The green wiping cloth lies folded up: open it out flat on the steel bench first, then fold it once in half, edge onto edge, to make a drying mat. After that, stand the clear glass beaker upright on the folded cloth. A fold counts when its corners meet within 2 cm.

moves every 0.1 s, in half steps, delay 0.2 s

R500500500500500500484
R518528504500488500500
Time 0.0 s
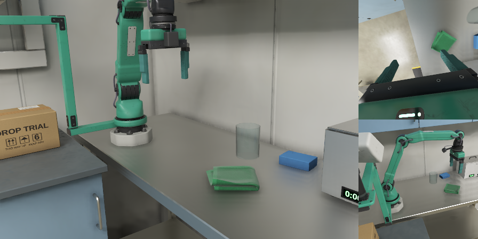C514 R488530468500600500582500557110

R545570509500468500467
R570610516500450500500
R582628518500440500478
R584632521500438500500
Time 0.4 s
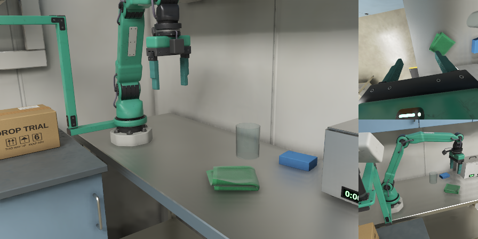C514 R494539469500600500573500568077

R584632521500438500485
R584632521500438500500
R586632519500438500484
R586632519500438500500
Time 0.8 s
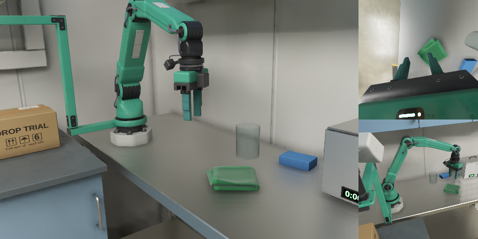C514 R509562473500600500543500590046

R584630519498440500500
R566604515498452500500
R537560509498472500500
hold
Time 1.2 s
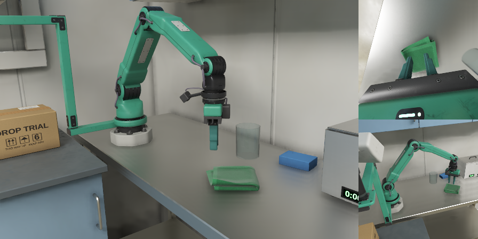C514 R523584476500600500508500600030

R502502500500498500500
R500500500
hold
R500500500
R500522500500502500500
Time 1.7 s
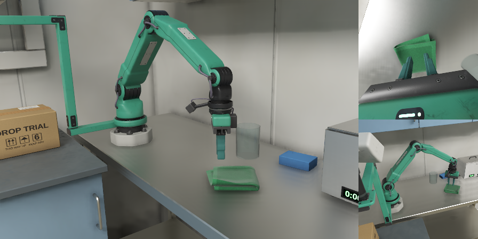C514 R525587477500600500503500600030

R500556502500504500500
R499578504
R500578502
R500558502
R500536500
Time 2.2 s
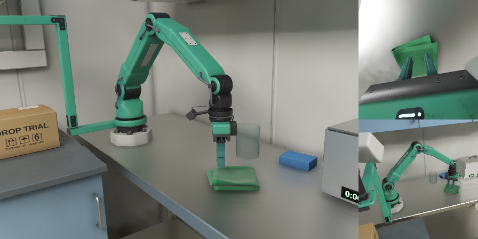C514 R525596477500600500505500600030

hold
hold
R500504500500502500490
hold
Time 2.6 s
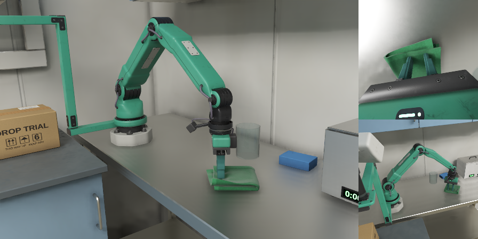C514 R525602477500600500505500600029

hold
hold
R500502502500500500490
hold
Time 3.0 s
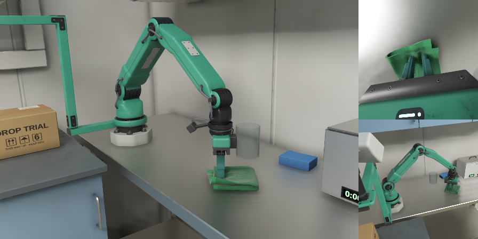C514 R525602477500600500506500600020

hold
R500502500500500500495
R500502500500500500495
hold
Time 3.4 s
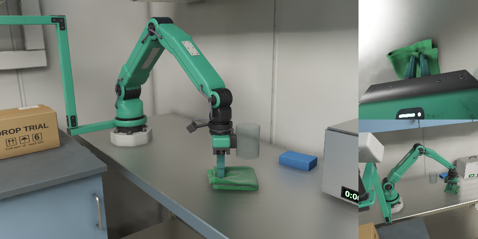C514 R525602477500600500506500600006

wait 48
R500490500
R502468500
R504446501
R506436499
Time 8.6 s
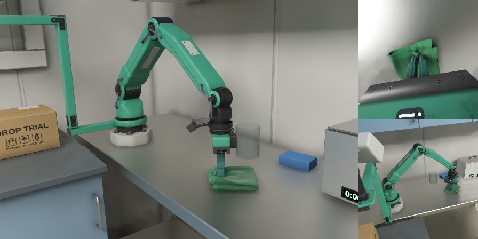C514 R525600477500600500506500600006

R504446499
R502468500
hold
hold
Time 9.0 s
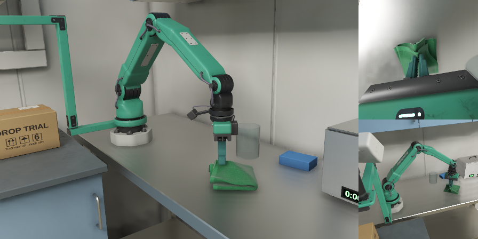C514 R526591477500600500506500600006

R500500500
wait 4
R521458496500510500500
R542416492500524500500
R560382486500538500500
R561376482500548500500
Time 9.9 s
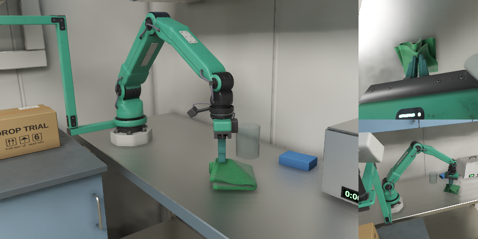C514 R528587477500600500509500600006

R561376480500558500500
R560378477500566500490
R555392478500566500500
R549406479500560500500
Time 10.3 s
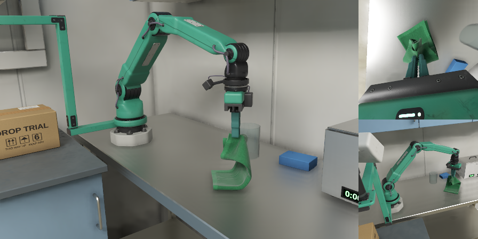C514 R538566474500600500538500593006

R540424485500554500500
R525452497500548500500
R510484512500538500500
R491522525500524500500
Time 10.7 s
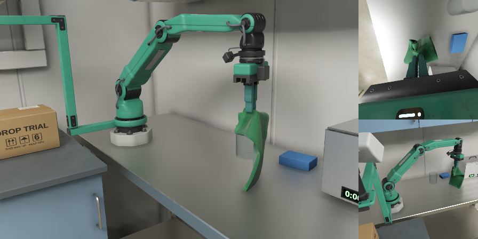C514 R546550470500600500568500574005

R479546535
R467566542
R462580549
R456592556
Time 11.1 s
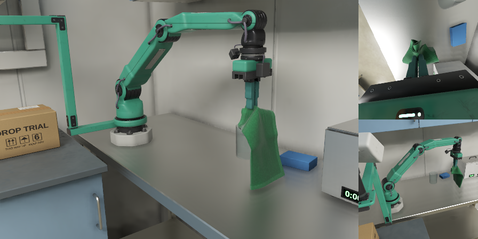C514 R545554475500600500577500563005

R451600562
R449602563
R448600565
R448594565
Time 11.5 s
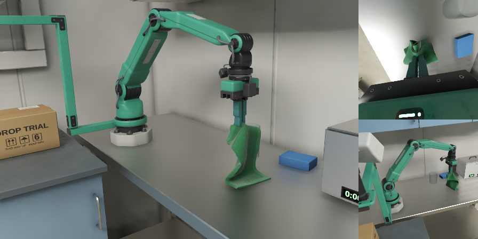C514 R537570484500600500577500564005

R448586565
R446580565500502500500
R446572565
R446562565
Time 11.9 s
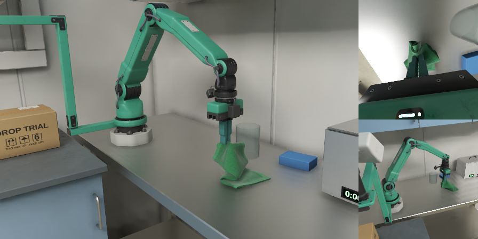C514 R528586495500600500577500564005

R448550565
R448538565
R448530565
R449524563
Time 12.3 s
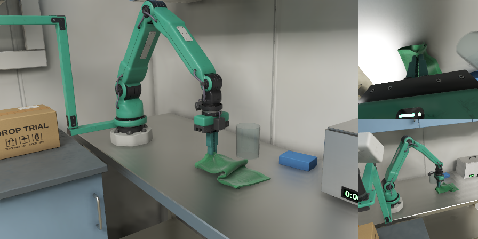C514 R519596507500600500578500563005

R451522562
R454520556
R467516542
R481510525500500500520
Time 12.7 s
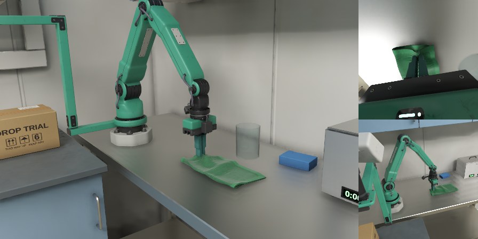C514 R510601518500600500577500563005

hold
hold
hold
hold
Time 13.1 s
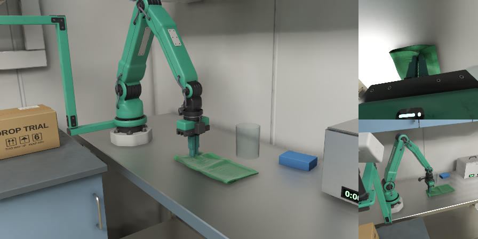C514 R507603522500600500577500563019

hold
R500500500500500500525
hold
hold
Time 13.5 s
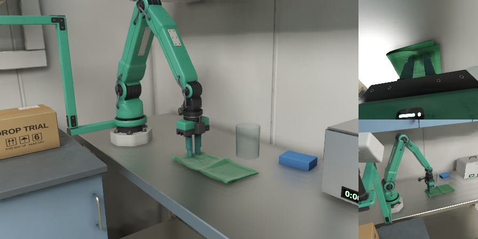C514 R507603522500600500577500563045

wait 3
R502470500
R506442501500500500491
R521428506
R538434512500500500480
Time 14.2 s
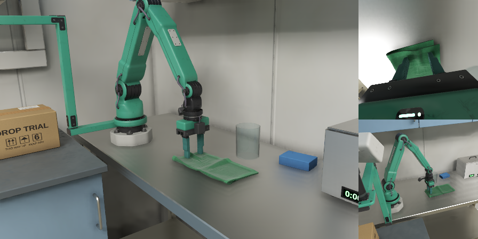C514 R507600522500600500577500563050

R556442517
R564450519
R548466516
hold
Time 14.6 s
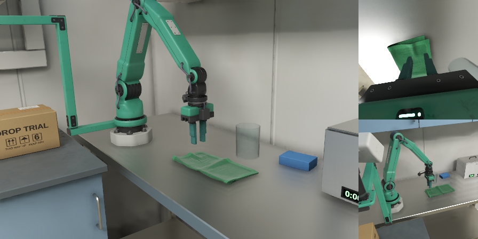C514 R514589524500600500577500563030

hold
hold
hold
R504532501500502500500
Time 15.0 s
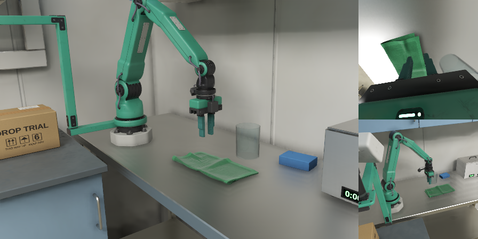C514 R518586526500600500577500563030

R507562504
R509582504
R507580504500502500500
R505568503500502500500
R502552502
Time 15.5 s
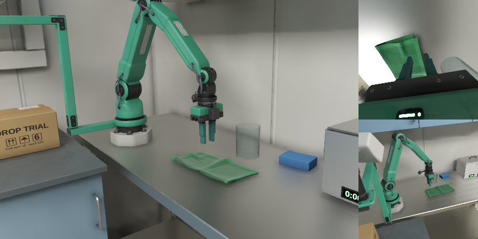C514 R519596526500600500578500563030

R500534500
R500518498500500500490
R496508497
R495504495500500500486
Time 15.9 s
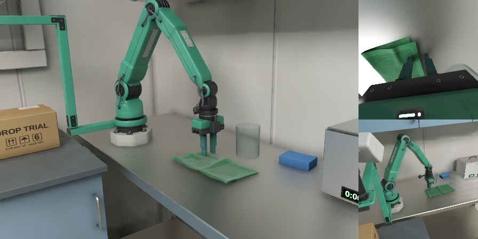C514 R520604526500600500579500562030

R491504494
R489504494500500500495
R489504494500500500495
R489504494
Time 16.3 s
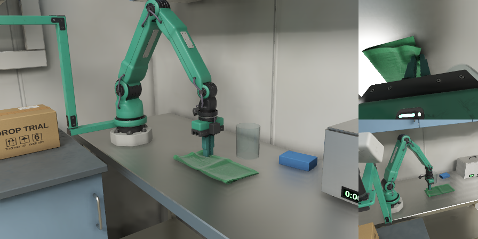C514 R519604525500600500579500562004

R491504494
R493504496
R495504497
R495496497
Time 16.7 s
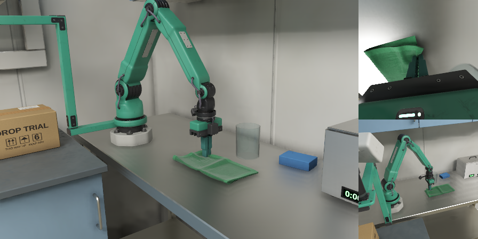C514 R518604524500600500579500562004

R489466494
R487438491
R489440494
R495464497
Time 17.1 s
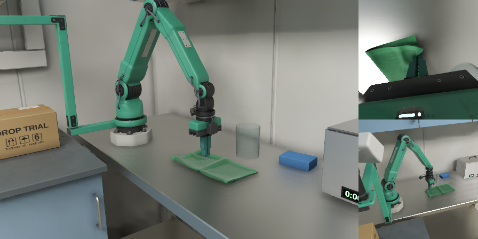C514 R516601524500600500579500562004

hold
hold
hold
hold
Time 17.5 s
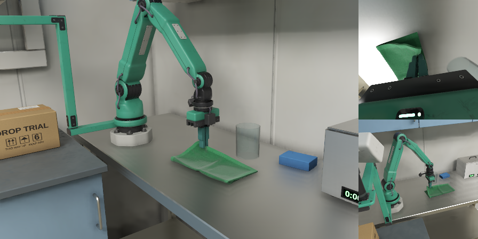C514 R515595523500600500579500562004

R477472481
R453444462500498500500
R430430443
R419438437500496500500
R414456432500494500500
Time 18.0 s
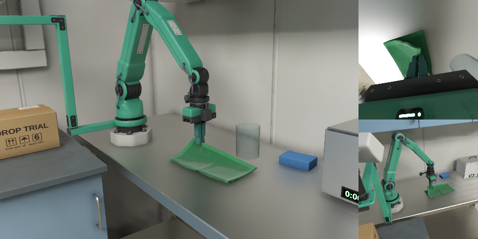C514 R509588518500600500578500562004

R412472431500494500500
R416496432500494500500
R419520437
R422544440500496500500
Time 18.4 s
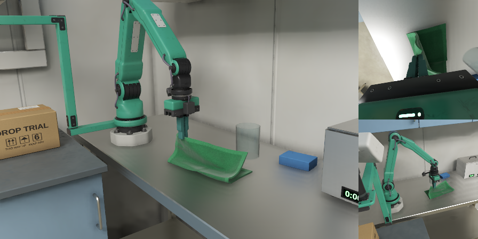C514 R494582506500600500576500565004

R428558443500496500500
R435566448500496500500
R442566456500496500500
R451566462
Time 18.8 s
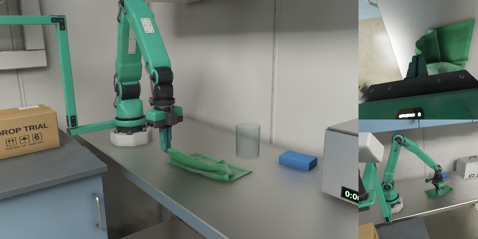C514 R482591495500600500574500567004

R461560470
R474546478
R484526487500500500528
R489510492
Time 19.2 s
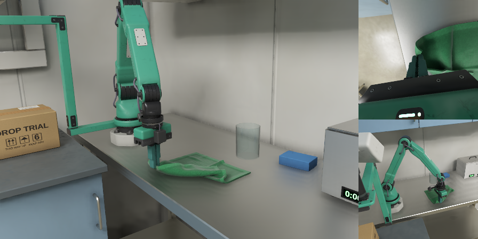C514 R474601490500600500574500568004

R491500492
hold
hold
hold
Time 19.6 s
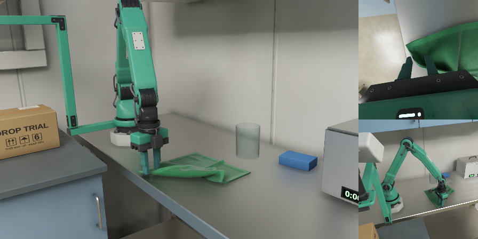C514 R473602488500600500574500568032

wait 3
R493476493
R490452488
R509436494
R539436508500496500500
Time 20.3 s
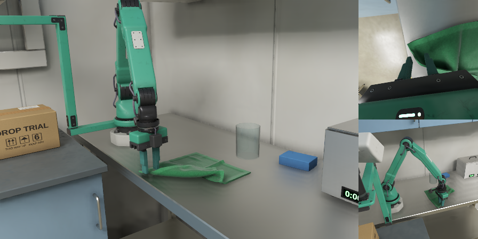C514 R472599487500600500574500568032

R571444520500494500500
R591454524500492500500
R609470526500488500500
R622484524500486500500
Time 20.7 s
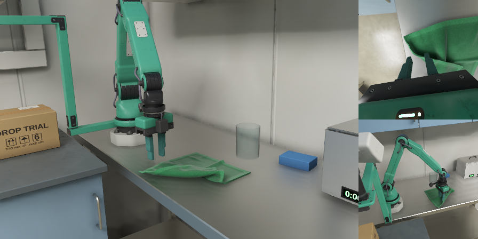C514 R481589489500600500572500570032

R632494522500484500500
R636500521500484500500
R638502522500482500500
R630504522500482500500
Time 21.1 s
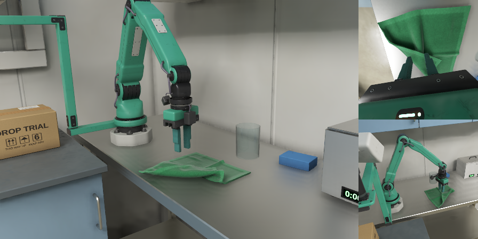C514 R503586494500600500565500576032

R591502514
R547502507
hold
hold
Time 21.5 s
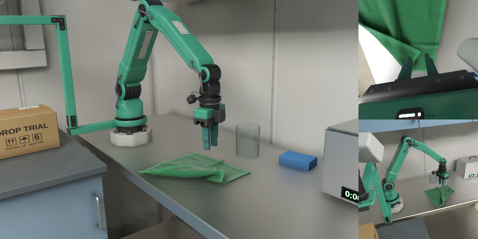C514 R521587497500600500559500581032

hold
R505540493500496500500
R513576488500492500500
R513596488500492500500
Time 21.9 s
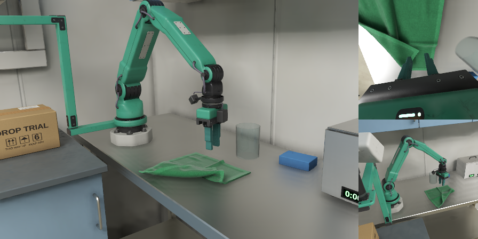C514 R521588496500600500559500581032

R507584493
R503558496
R500534498500500500489
R499514496
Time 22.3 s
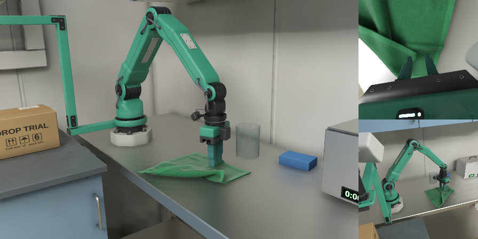C514 R523603495500600500556500583032

R495506493500500500479
R494504491
R491504492500500500495
R492504490500500500495
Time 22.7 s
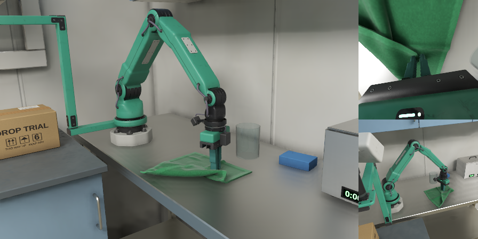C514 R523604494500600500556500583011

R491504492
R493502493
R495502495
R495502495
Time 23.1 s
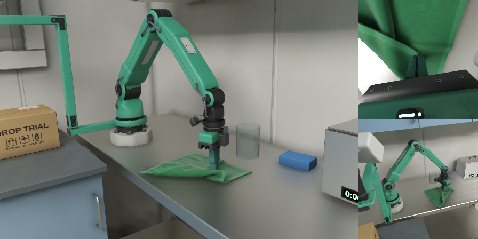C514 R522604492500600500556500583004

R495496495
R493466493
R492436488
R494440491
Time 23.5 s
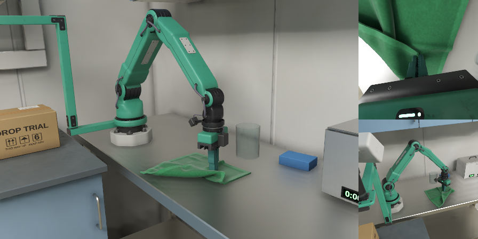C514 R521603491500600500556500583003

R495464495
R498490500
hold
hold
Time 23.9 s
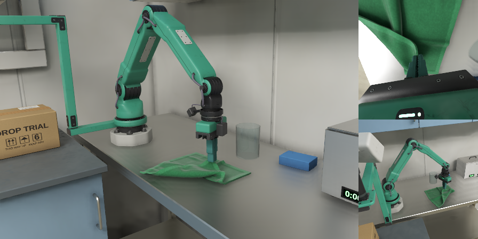C514 R520595490500600500556500583003

R489468473500490500500
R478440447500480500500
R465426420500468500500
R459438410500460500500
R454464403500456500500
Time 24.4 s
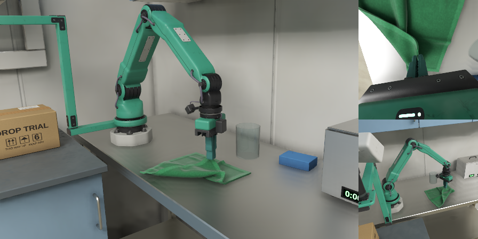C514 R518589485500600500550500587003

R456492405500456500500
R457526410500458500500
R462550417500460500500
R464566425500468500500
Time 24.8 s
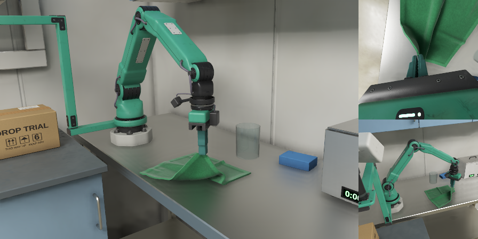C514 R510583468500600500526500597003

R470572435500474500500
R474572446
R480566457498492500500
R487548471
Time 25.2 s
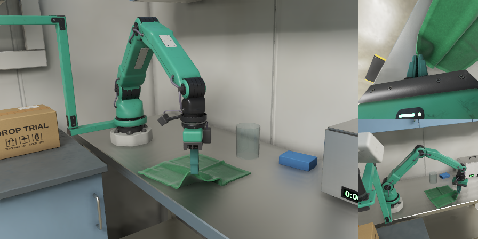C514 R504594455500600501507499600003

R493528482498500500529
R496512487
R498500489500500500500
R500498492
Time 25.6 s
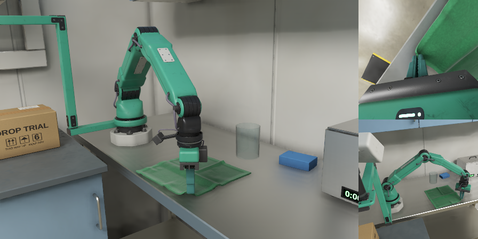C514 R502602450500600500505500600004

hold
hold
hold
hold
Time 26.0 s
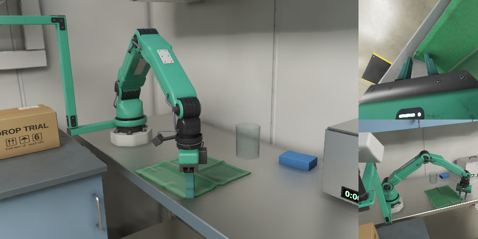C514 R502602449500600500505500600032

hold
hold
R500476490
R497450483500502500500
R495426493500512500500
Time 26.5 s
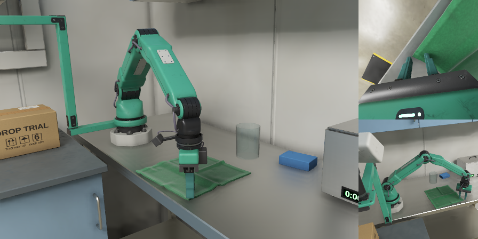C514 R502602449500600500505500600032

R491424513500526500500
R489438522500542500500
R487458524500556500500
R484480519500568500500
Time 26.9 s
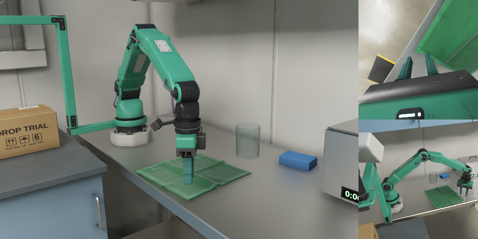C514 R501589449500600500518500598032

R481492513500574500500
R482500509500576500500
R482502507500574500500
R487502505500552500500
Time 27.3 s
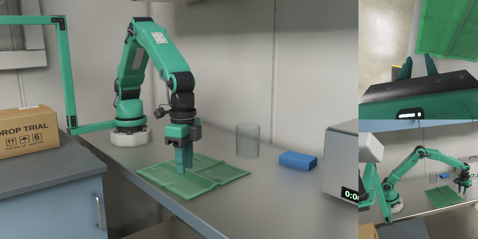C514 R498587452500600500557500582032

R493500503500528500500
hold
R500500500
hold
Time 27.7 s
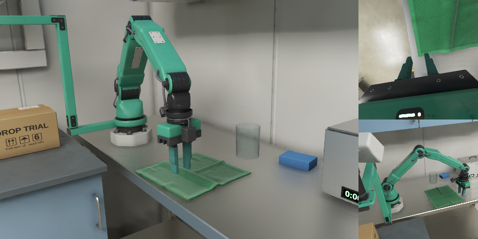C514 R496587453500600500575500567032

R500506500
R501532504500504500500
R500560510500508500500
R500578512500510500500
R500576510500508500500
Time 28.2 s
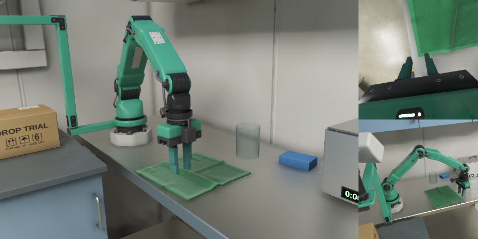C514 R496590453500600500575500566032

R501564506
R500550502500502500500
R500532500
R500518500500500500489
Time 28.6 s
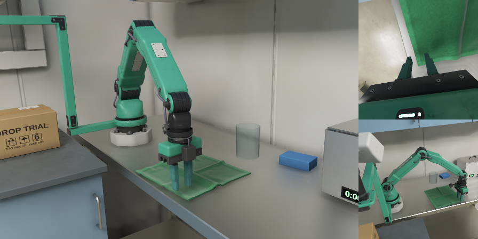C514 R496602455500600500578500563032

R504508503
R507506505500500500479
R509506508
R511506508500500500468
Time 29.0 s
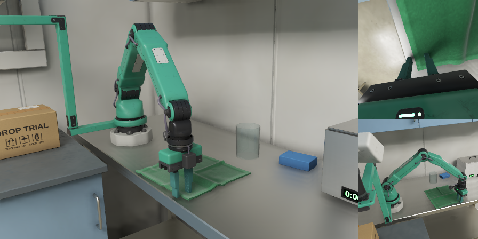C514 R497605455500600500578500562032

R510506510
R508504510
R506504509
R505504507
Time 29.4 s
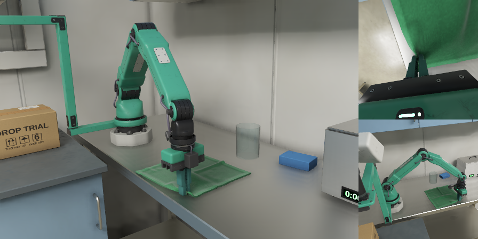C514 R498605456500600499578500562004

R505504505
R505496505
R509464508
R512432511
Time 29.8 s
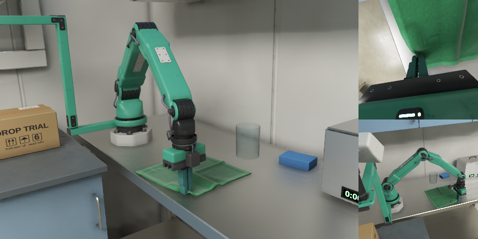C514 R499605457500600499578500562004

R511434508
R505462505
hold
hold
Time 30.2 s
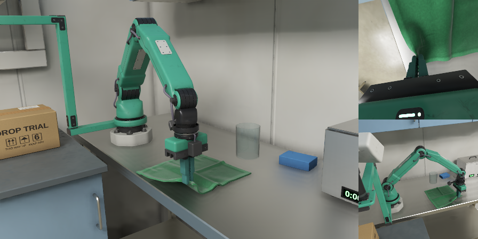C514 R501596458500600499578500562004

hold
R519472516
R540446533
R560432549
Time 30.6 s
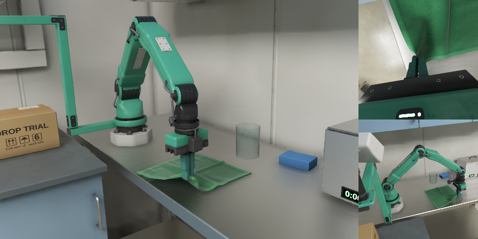C514 R501594459500600500578500562004

R566440556
R571454561
R573470564
R573492562502498500500
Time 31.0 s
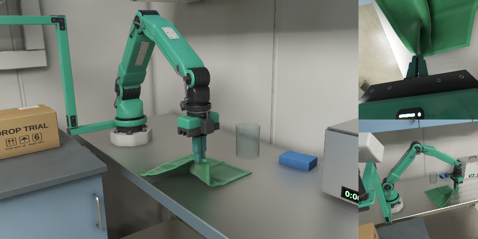C514 R512584468500600500578500562004

R570516559
R564538556
R559554553
R558564548
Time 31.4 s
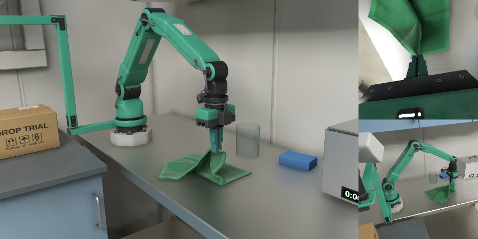C514 R525585478500600500578500563004

R554564546
R538546532
hold
hold
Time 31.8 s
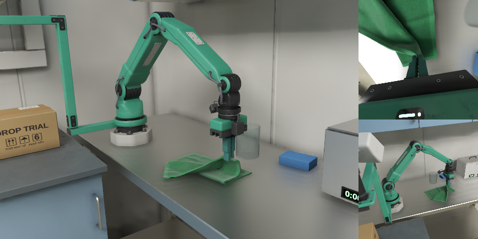C514 R534595486500600500578500563004

hold
R500500500
hold
R500502500500498500500
R507516505500496500500
R516532511500492500500
R518534512
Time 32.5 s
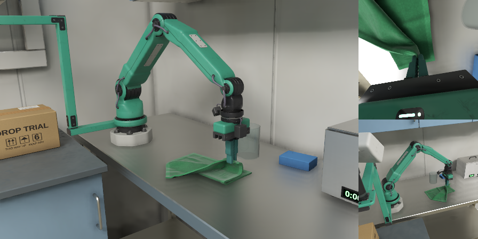C514 R534596487500600500577500563004

R513524507500496500528
R509510506
R509502508
hold
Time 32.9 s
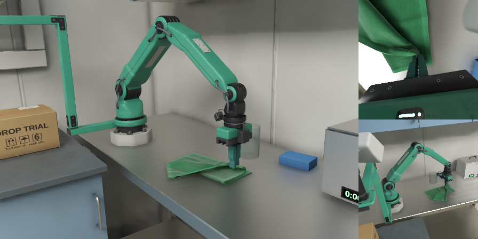C514 R537601489500600500575500566004

R504498503
hold
hold
hold
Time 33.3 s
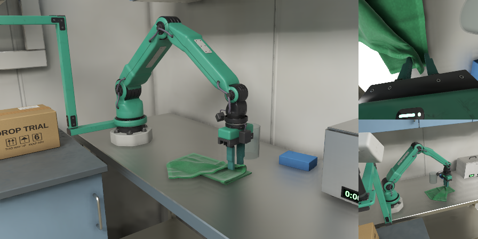C514 R538601489500600500575500566032

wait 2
R507476507
R508452512
R489436506498498500500
R456440493500496500500
R424450481500494500500
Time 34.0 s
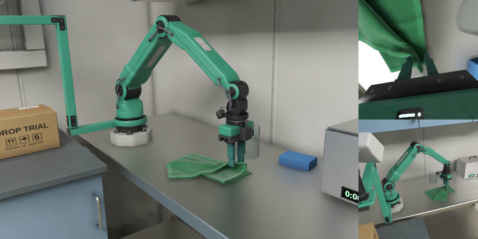C514 R539596491500600500575500566032

R403460476500492500500
R384474477500488500500
R372486478500486500500
R365496481500484500500
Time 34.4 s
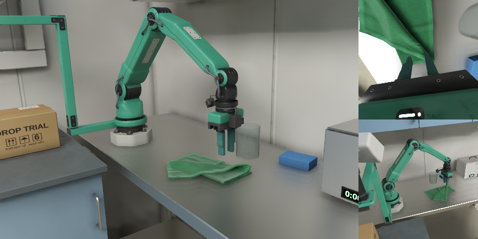C514 R526587488500600500572500569032

R361500482500484500500
R360502484500482500500
R366502485502484500500
R406502489502488500500
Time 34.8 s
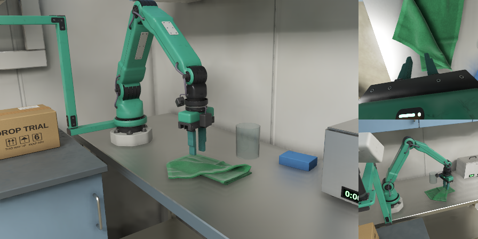C514 R502587484500600500566500576032

hold
R488500498500498500500
hold
hold
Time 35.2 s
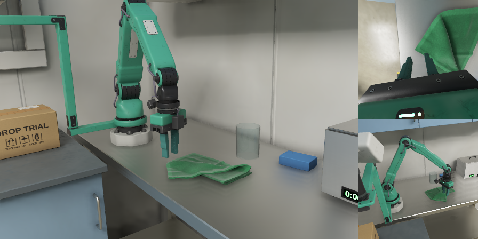C514 R488587482500600500560500580032

hold
R503542496
R504580493
R503600495500498500500
R501588496
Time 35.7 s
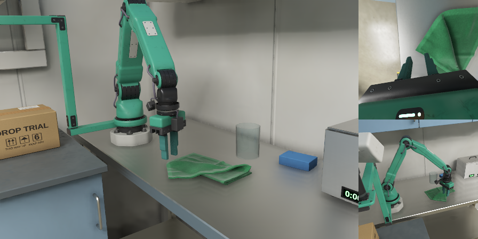C514 R488593482500600500560500580032

R500562498
R500536500500500500489
R504516503
R505506507500500500480
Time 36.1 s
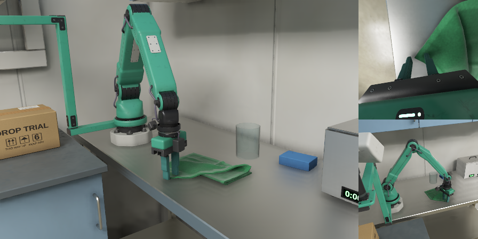C514 R488605481500600500560500580031

R506504509
R506504511500500500494
R508504512500500500494
R506504511
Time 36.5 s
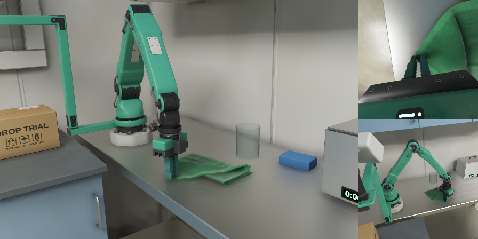C514 R489605482500600500560500580004

R506504511
hold
R503504507
R503496507
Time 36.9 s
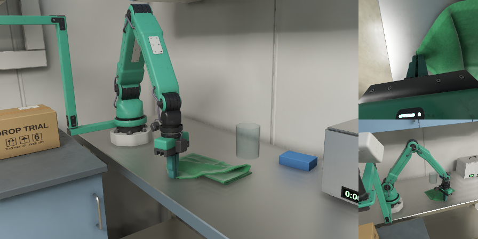C514 R490605483500600500560500580004

R506464511
R509432514
R508434510
hold
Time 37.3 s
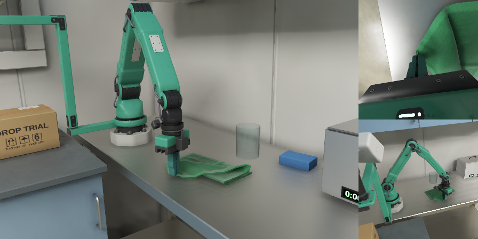C514 R491600485500600500560500580004

R500488502
hold
hold
R500500500
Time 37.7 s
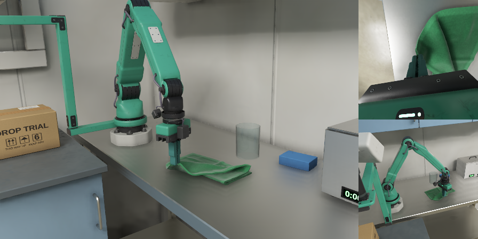C514 R491595486500600500560500580004

R502494502
R509468526500490500500
R516440552500480500500
R527428579500466500500
R533438592500458500500
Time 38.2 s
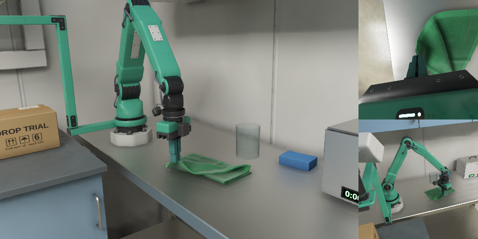C514 R493591489500600500556500583004

R536464597502452500500
R536490597502452500500
R533522590502456500500
R530548584500460500500
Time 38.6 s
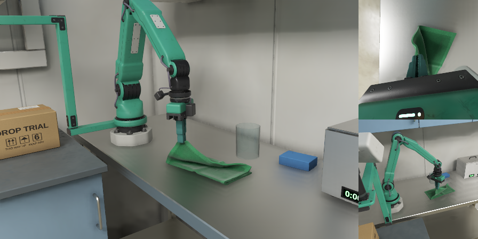C514 R498583506500600500532500595003

R529566579500462500500
R526572573500466500500
R519552549500476500500
R509526524
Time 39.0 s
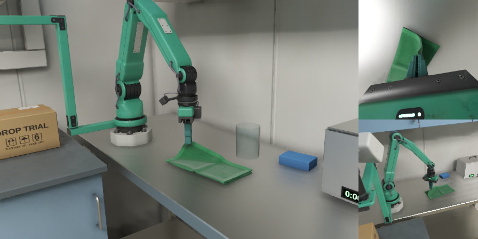C514 R504592520500600500509500600003

hold
R500502502
hold
R500504502
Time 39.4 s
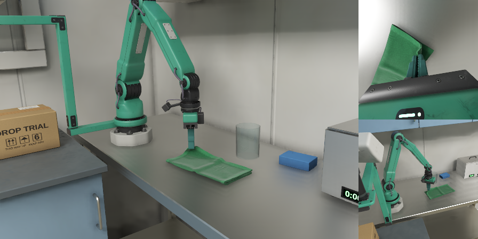C514 R505596523500600500504500600003

R505516517
R508530530500502500500
R508532532
R506524522500500500529
R504510513500500500500
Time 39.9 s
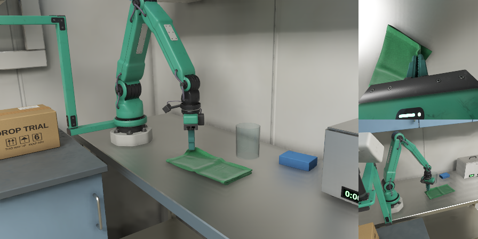C514 R505599526500600500504500600003

R502502511
R500498508
hold
hold
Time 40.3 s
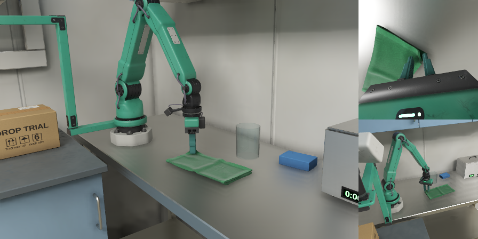C514 R506601529500600500505500600032

hold
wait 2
R502472511
R505444515500500500516
R520416494
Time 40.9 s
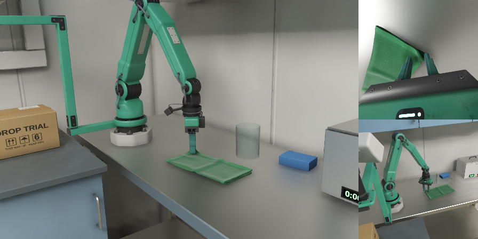C514 R506600529500600500505500600032

R536406462500500500531
R556404434
R573414421500500500518
R595432415
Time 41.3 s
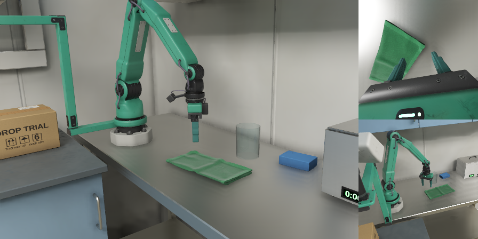C514 R511585525500600500505500600066

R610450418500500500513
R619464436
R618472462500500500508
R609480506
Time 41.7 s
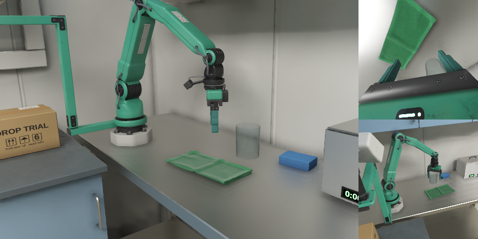C514 R529574512500600500505500600098

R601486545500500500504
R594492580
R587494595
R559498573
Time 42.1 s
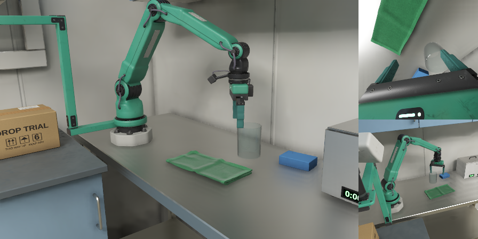C514 R547571517499600500505500600110

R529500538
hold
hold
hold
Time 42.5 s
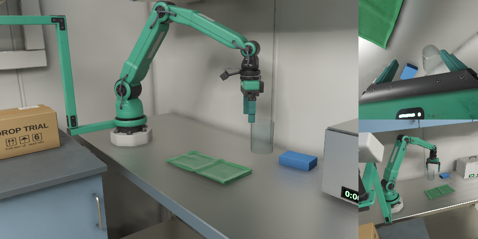C514 R555571526499600500505500600110

R523500517500476498500
R544500533500452498500
R562500547500434500500
R564500549500428500500
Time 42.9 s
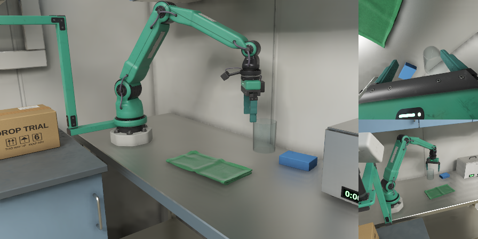C514 R558571528500600500493500600110

R565500550500428500500
R562500547500432500500
R544500533500452500500
hold
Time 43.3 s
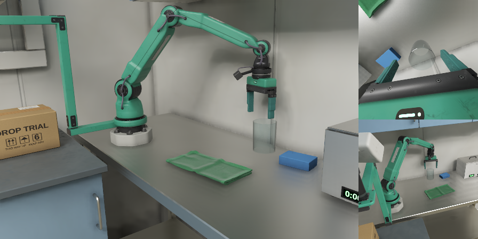C514 R569571537500600500452500588110

hold
hold
hold
R502528502
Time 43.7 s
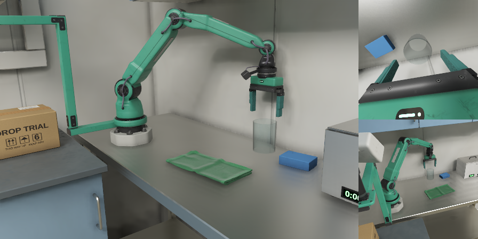C514 R572571539500600500443500582110

R503558505
R503580505
R502584502
R500584500
R500578500
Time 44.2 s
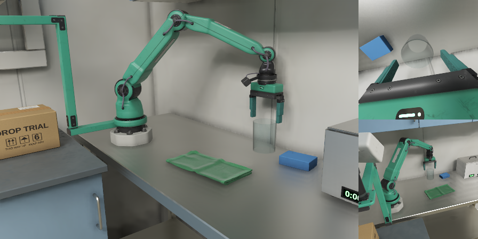C514 R572581540500600500443500582110

R500554500
R500528500
R500508500
hold
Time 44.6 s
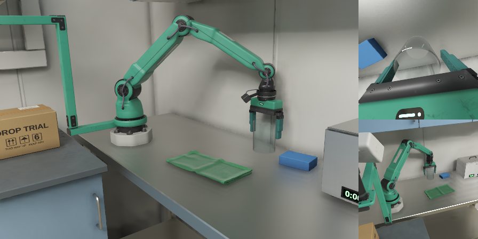C514 R572593540500600500443500582110

hold
R500500500500500500460
R500500500500500500460
R500500500500500500460
R500500500500500500460
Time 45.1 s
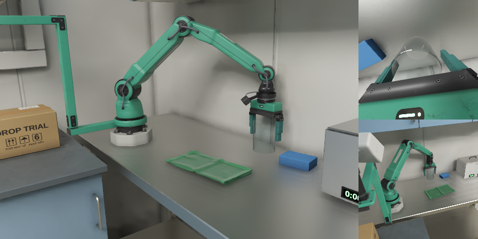C514 R572593540500600500443500582110

R500500500500500500460
R500500500500500500490
R498494500500500500490
R495472495500500500490
R486448489
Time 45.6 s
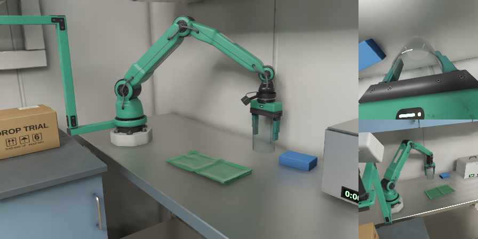C514 R572593540500600500443500582083

R470442478
R450452465
R426472451
R410486439
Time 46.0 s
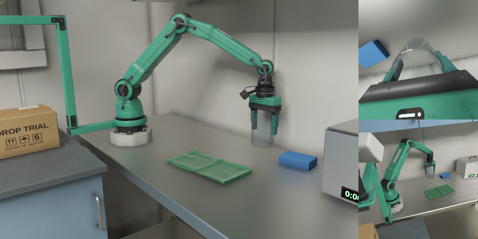C514 R569586537500600500443500582083

R399496433
R398498431
R398500431
R398500431
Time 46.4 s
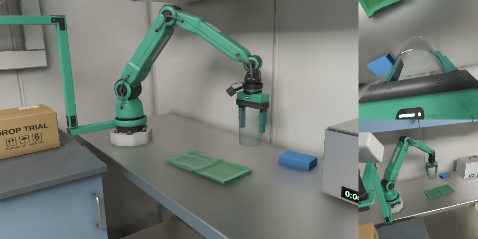C514 R554583527500600500443500582083

R400500431
R401500433
R408502439
R416506442
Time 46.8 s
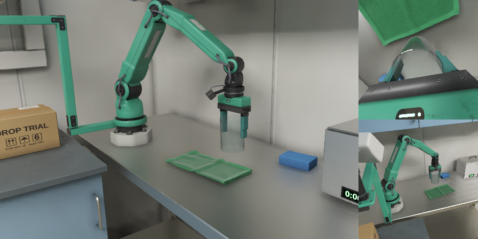C514 R536583514500600500443500582083

R423508448
R432510454
R453508468
hold
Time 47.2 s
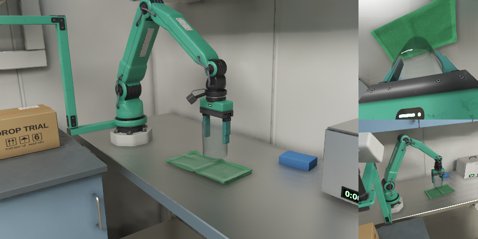C514 R522584504500600500443500582083

hold
hold
hold
R500516500
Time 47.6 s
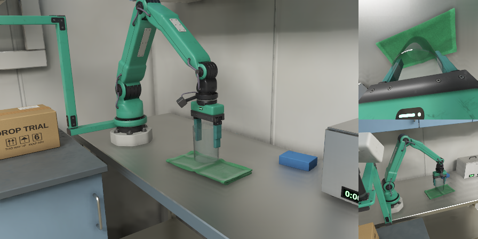C514 R517585501500600500443500582083

R500532500
R500536500
R500526498
R500514500
hold
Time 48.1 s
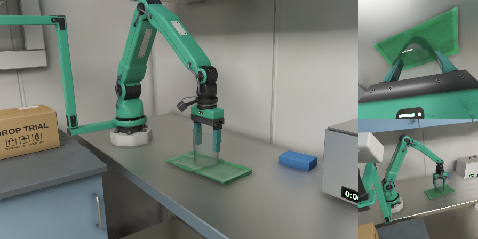C514 R517590501500600500443500582083

hold
hold
R500500500500500500527
hold
hold
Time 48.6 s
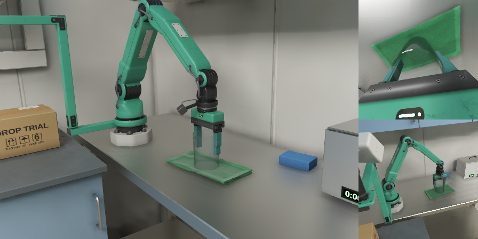C514 R517591501500600500443500582083

hold
R500480500
R500444500
R500408500
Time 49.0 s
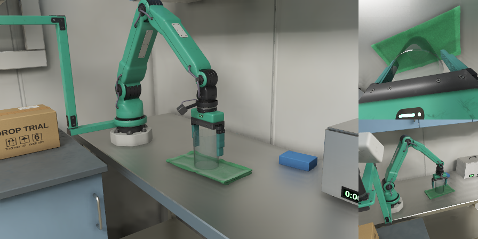C514 R517591501500600500443500582110

R500392500
R496390499
R486394499
R464402497
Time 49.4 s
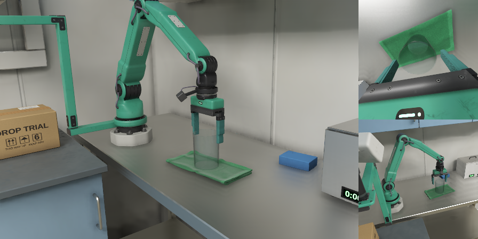C514 R517576501500600500443500582110

R436412495
R407424494
R387432494
R401448494
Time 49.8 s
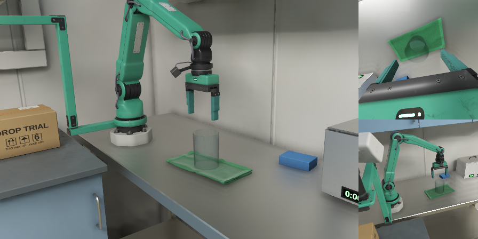C514 R510559501500600500443500582110

R439470498
R476488499
hold
hold
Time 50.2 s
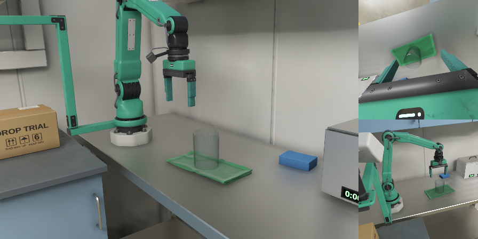C514 R495551500500600500443500582110

hold
hold
hold
hold
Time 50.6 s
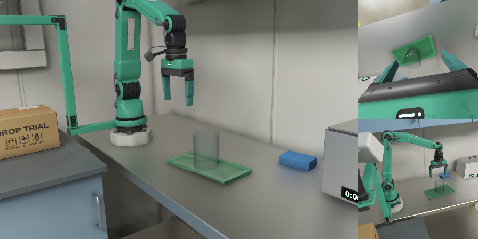C514 R495550500500600500443500582110

hold
hold
hold
hold
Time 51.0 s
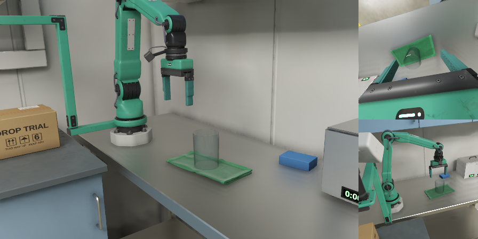C514 R495551500500600500443500582110

done
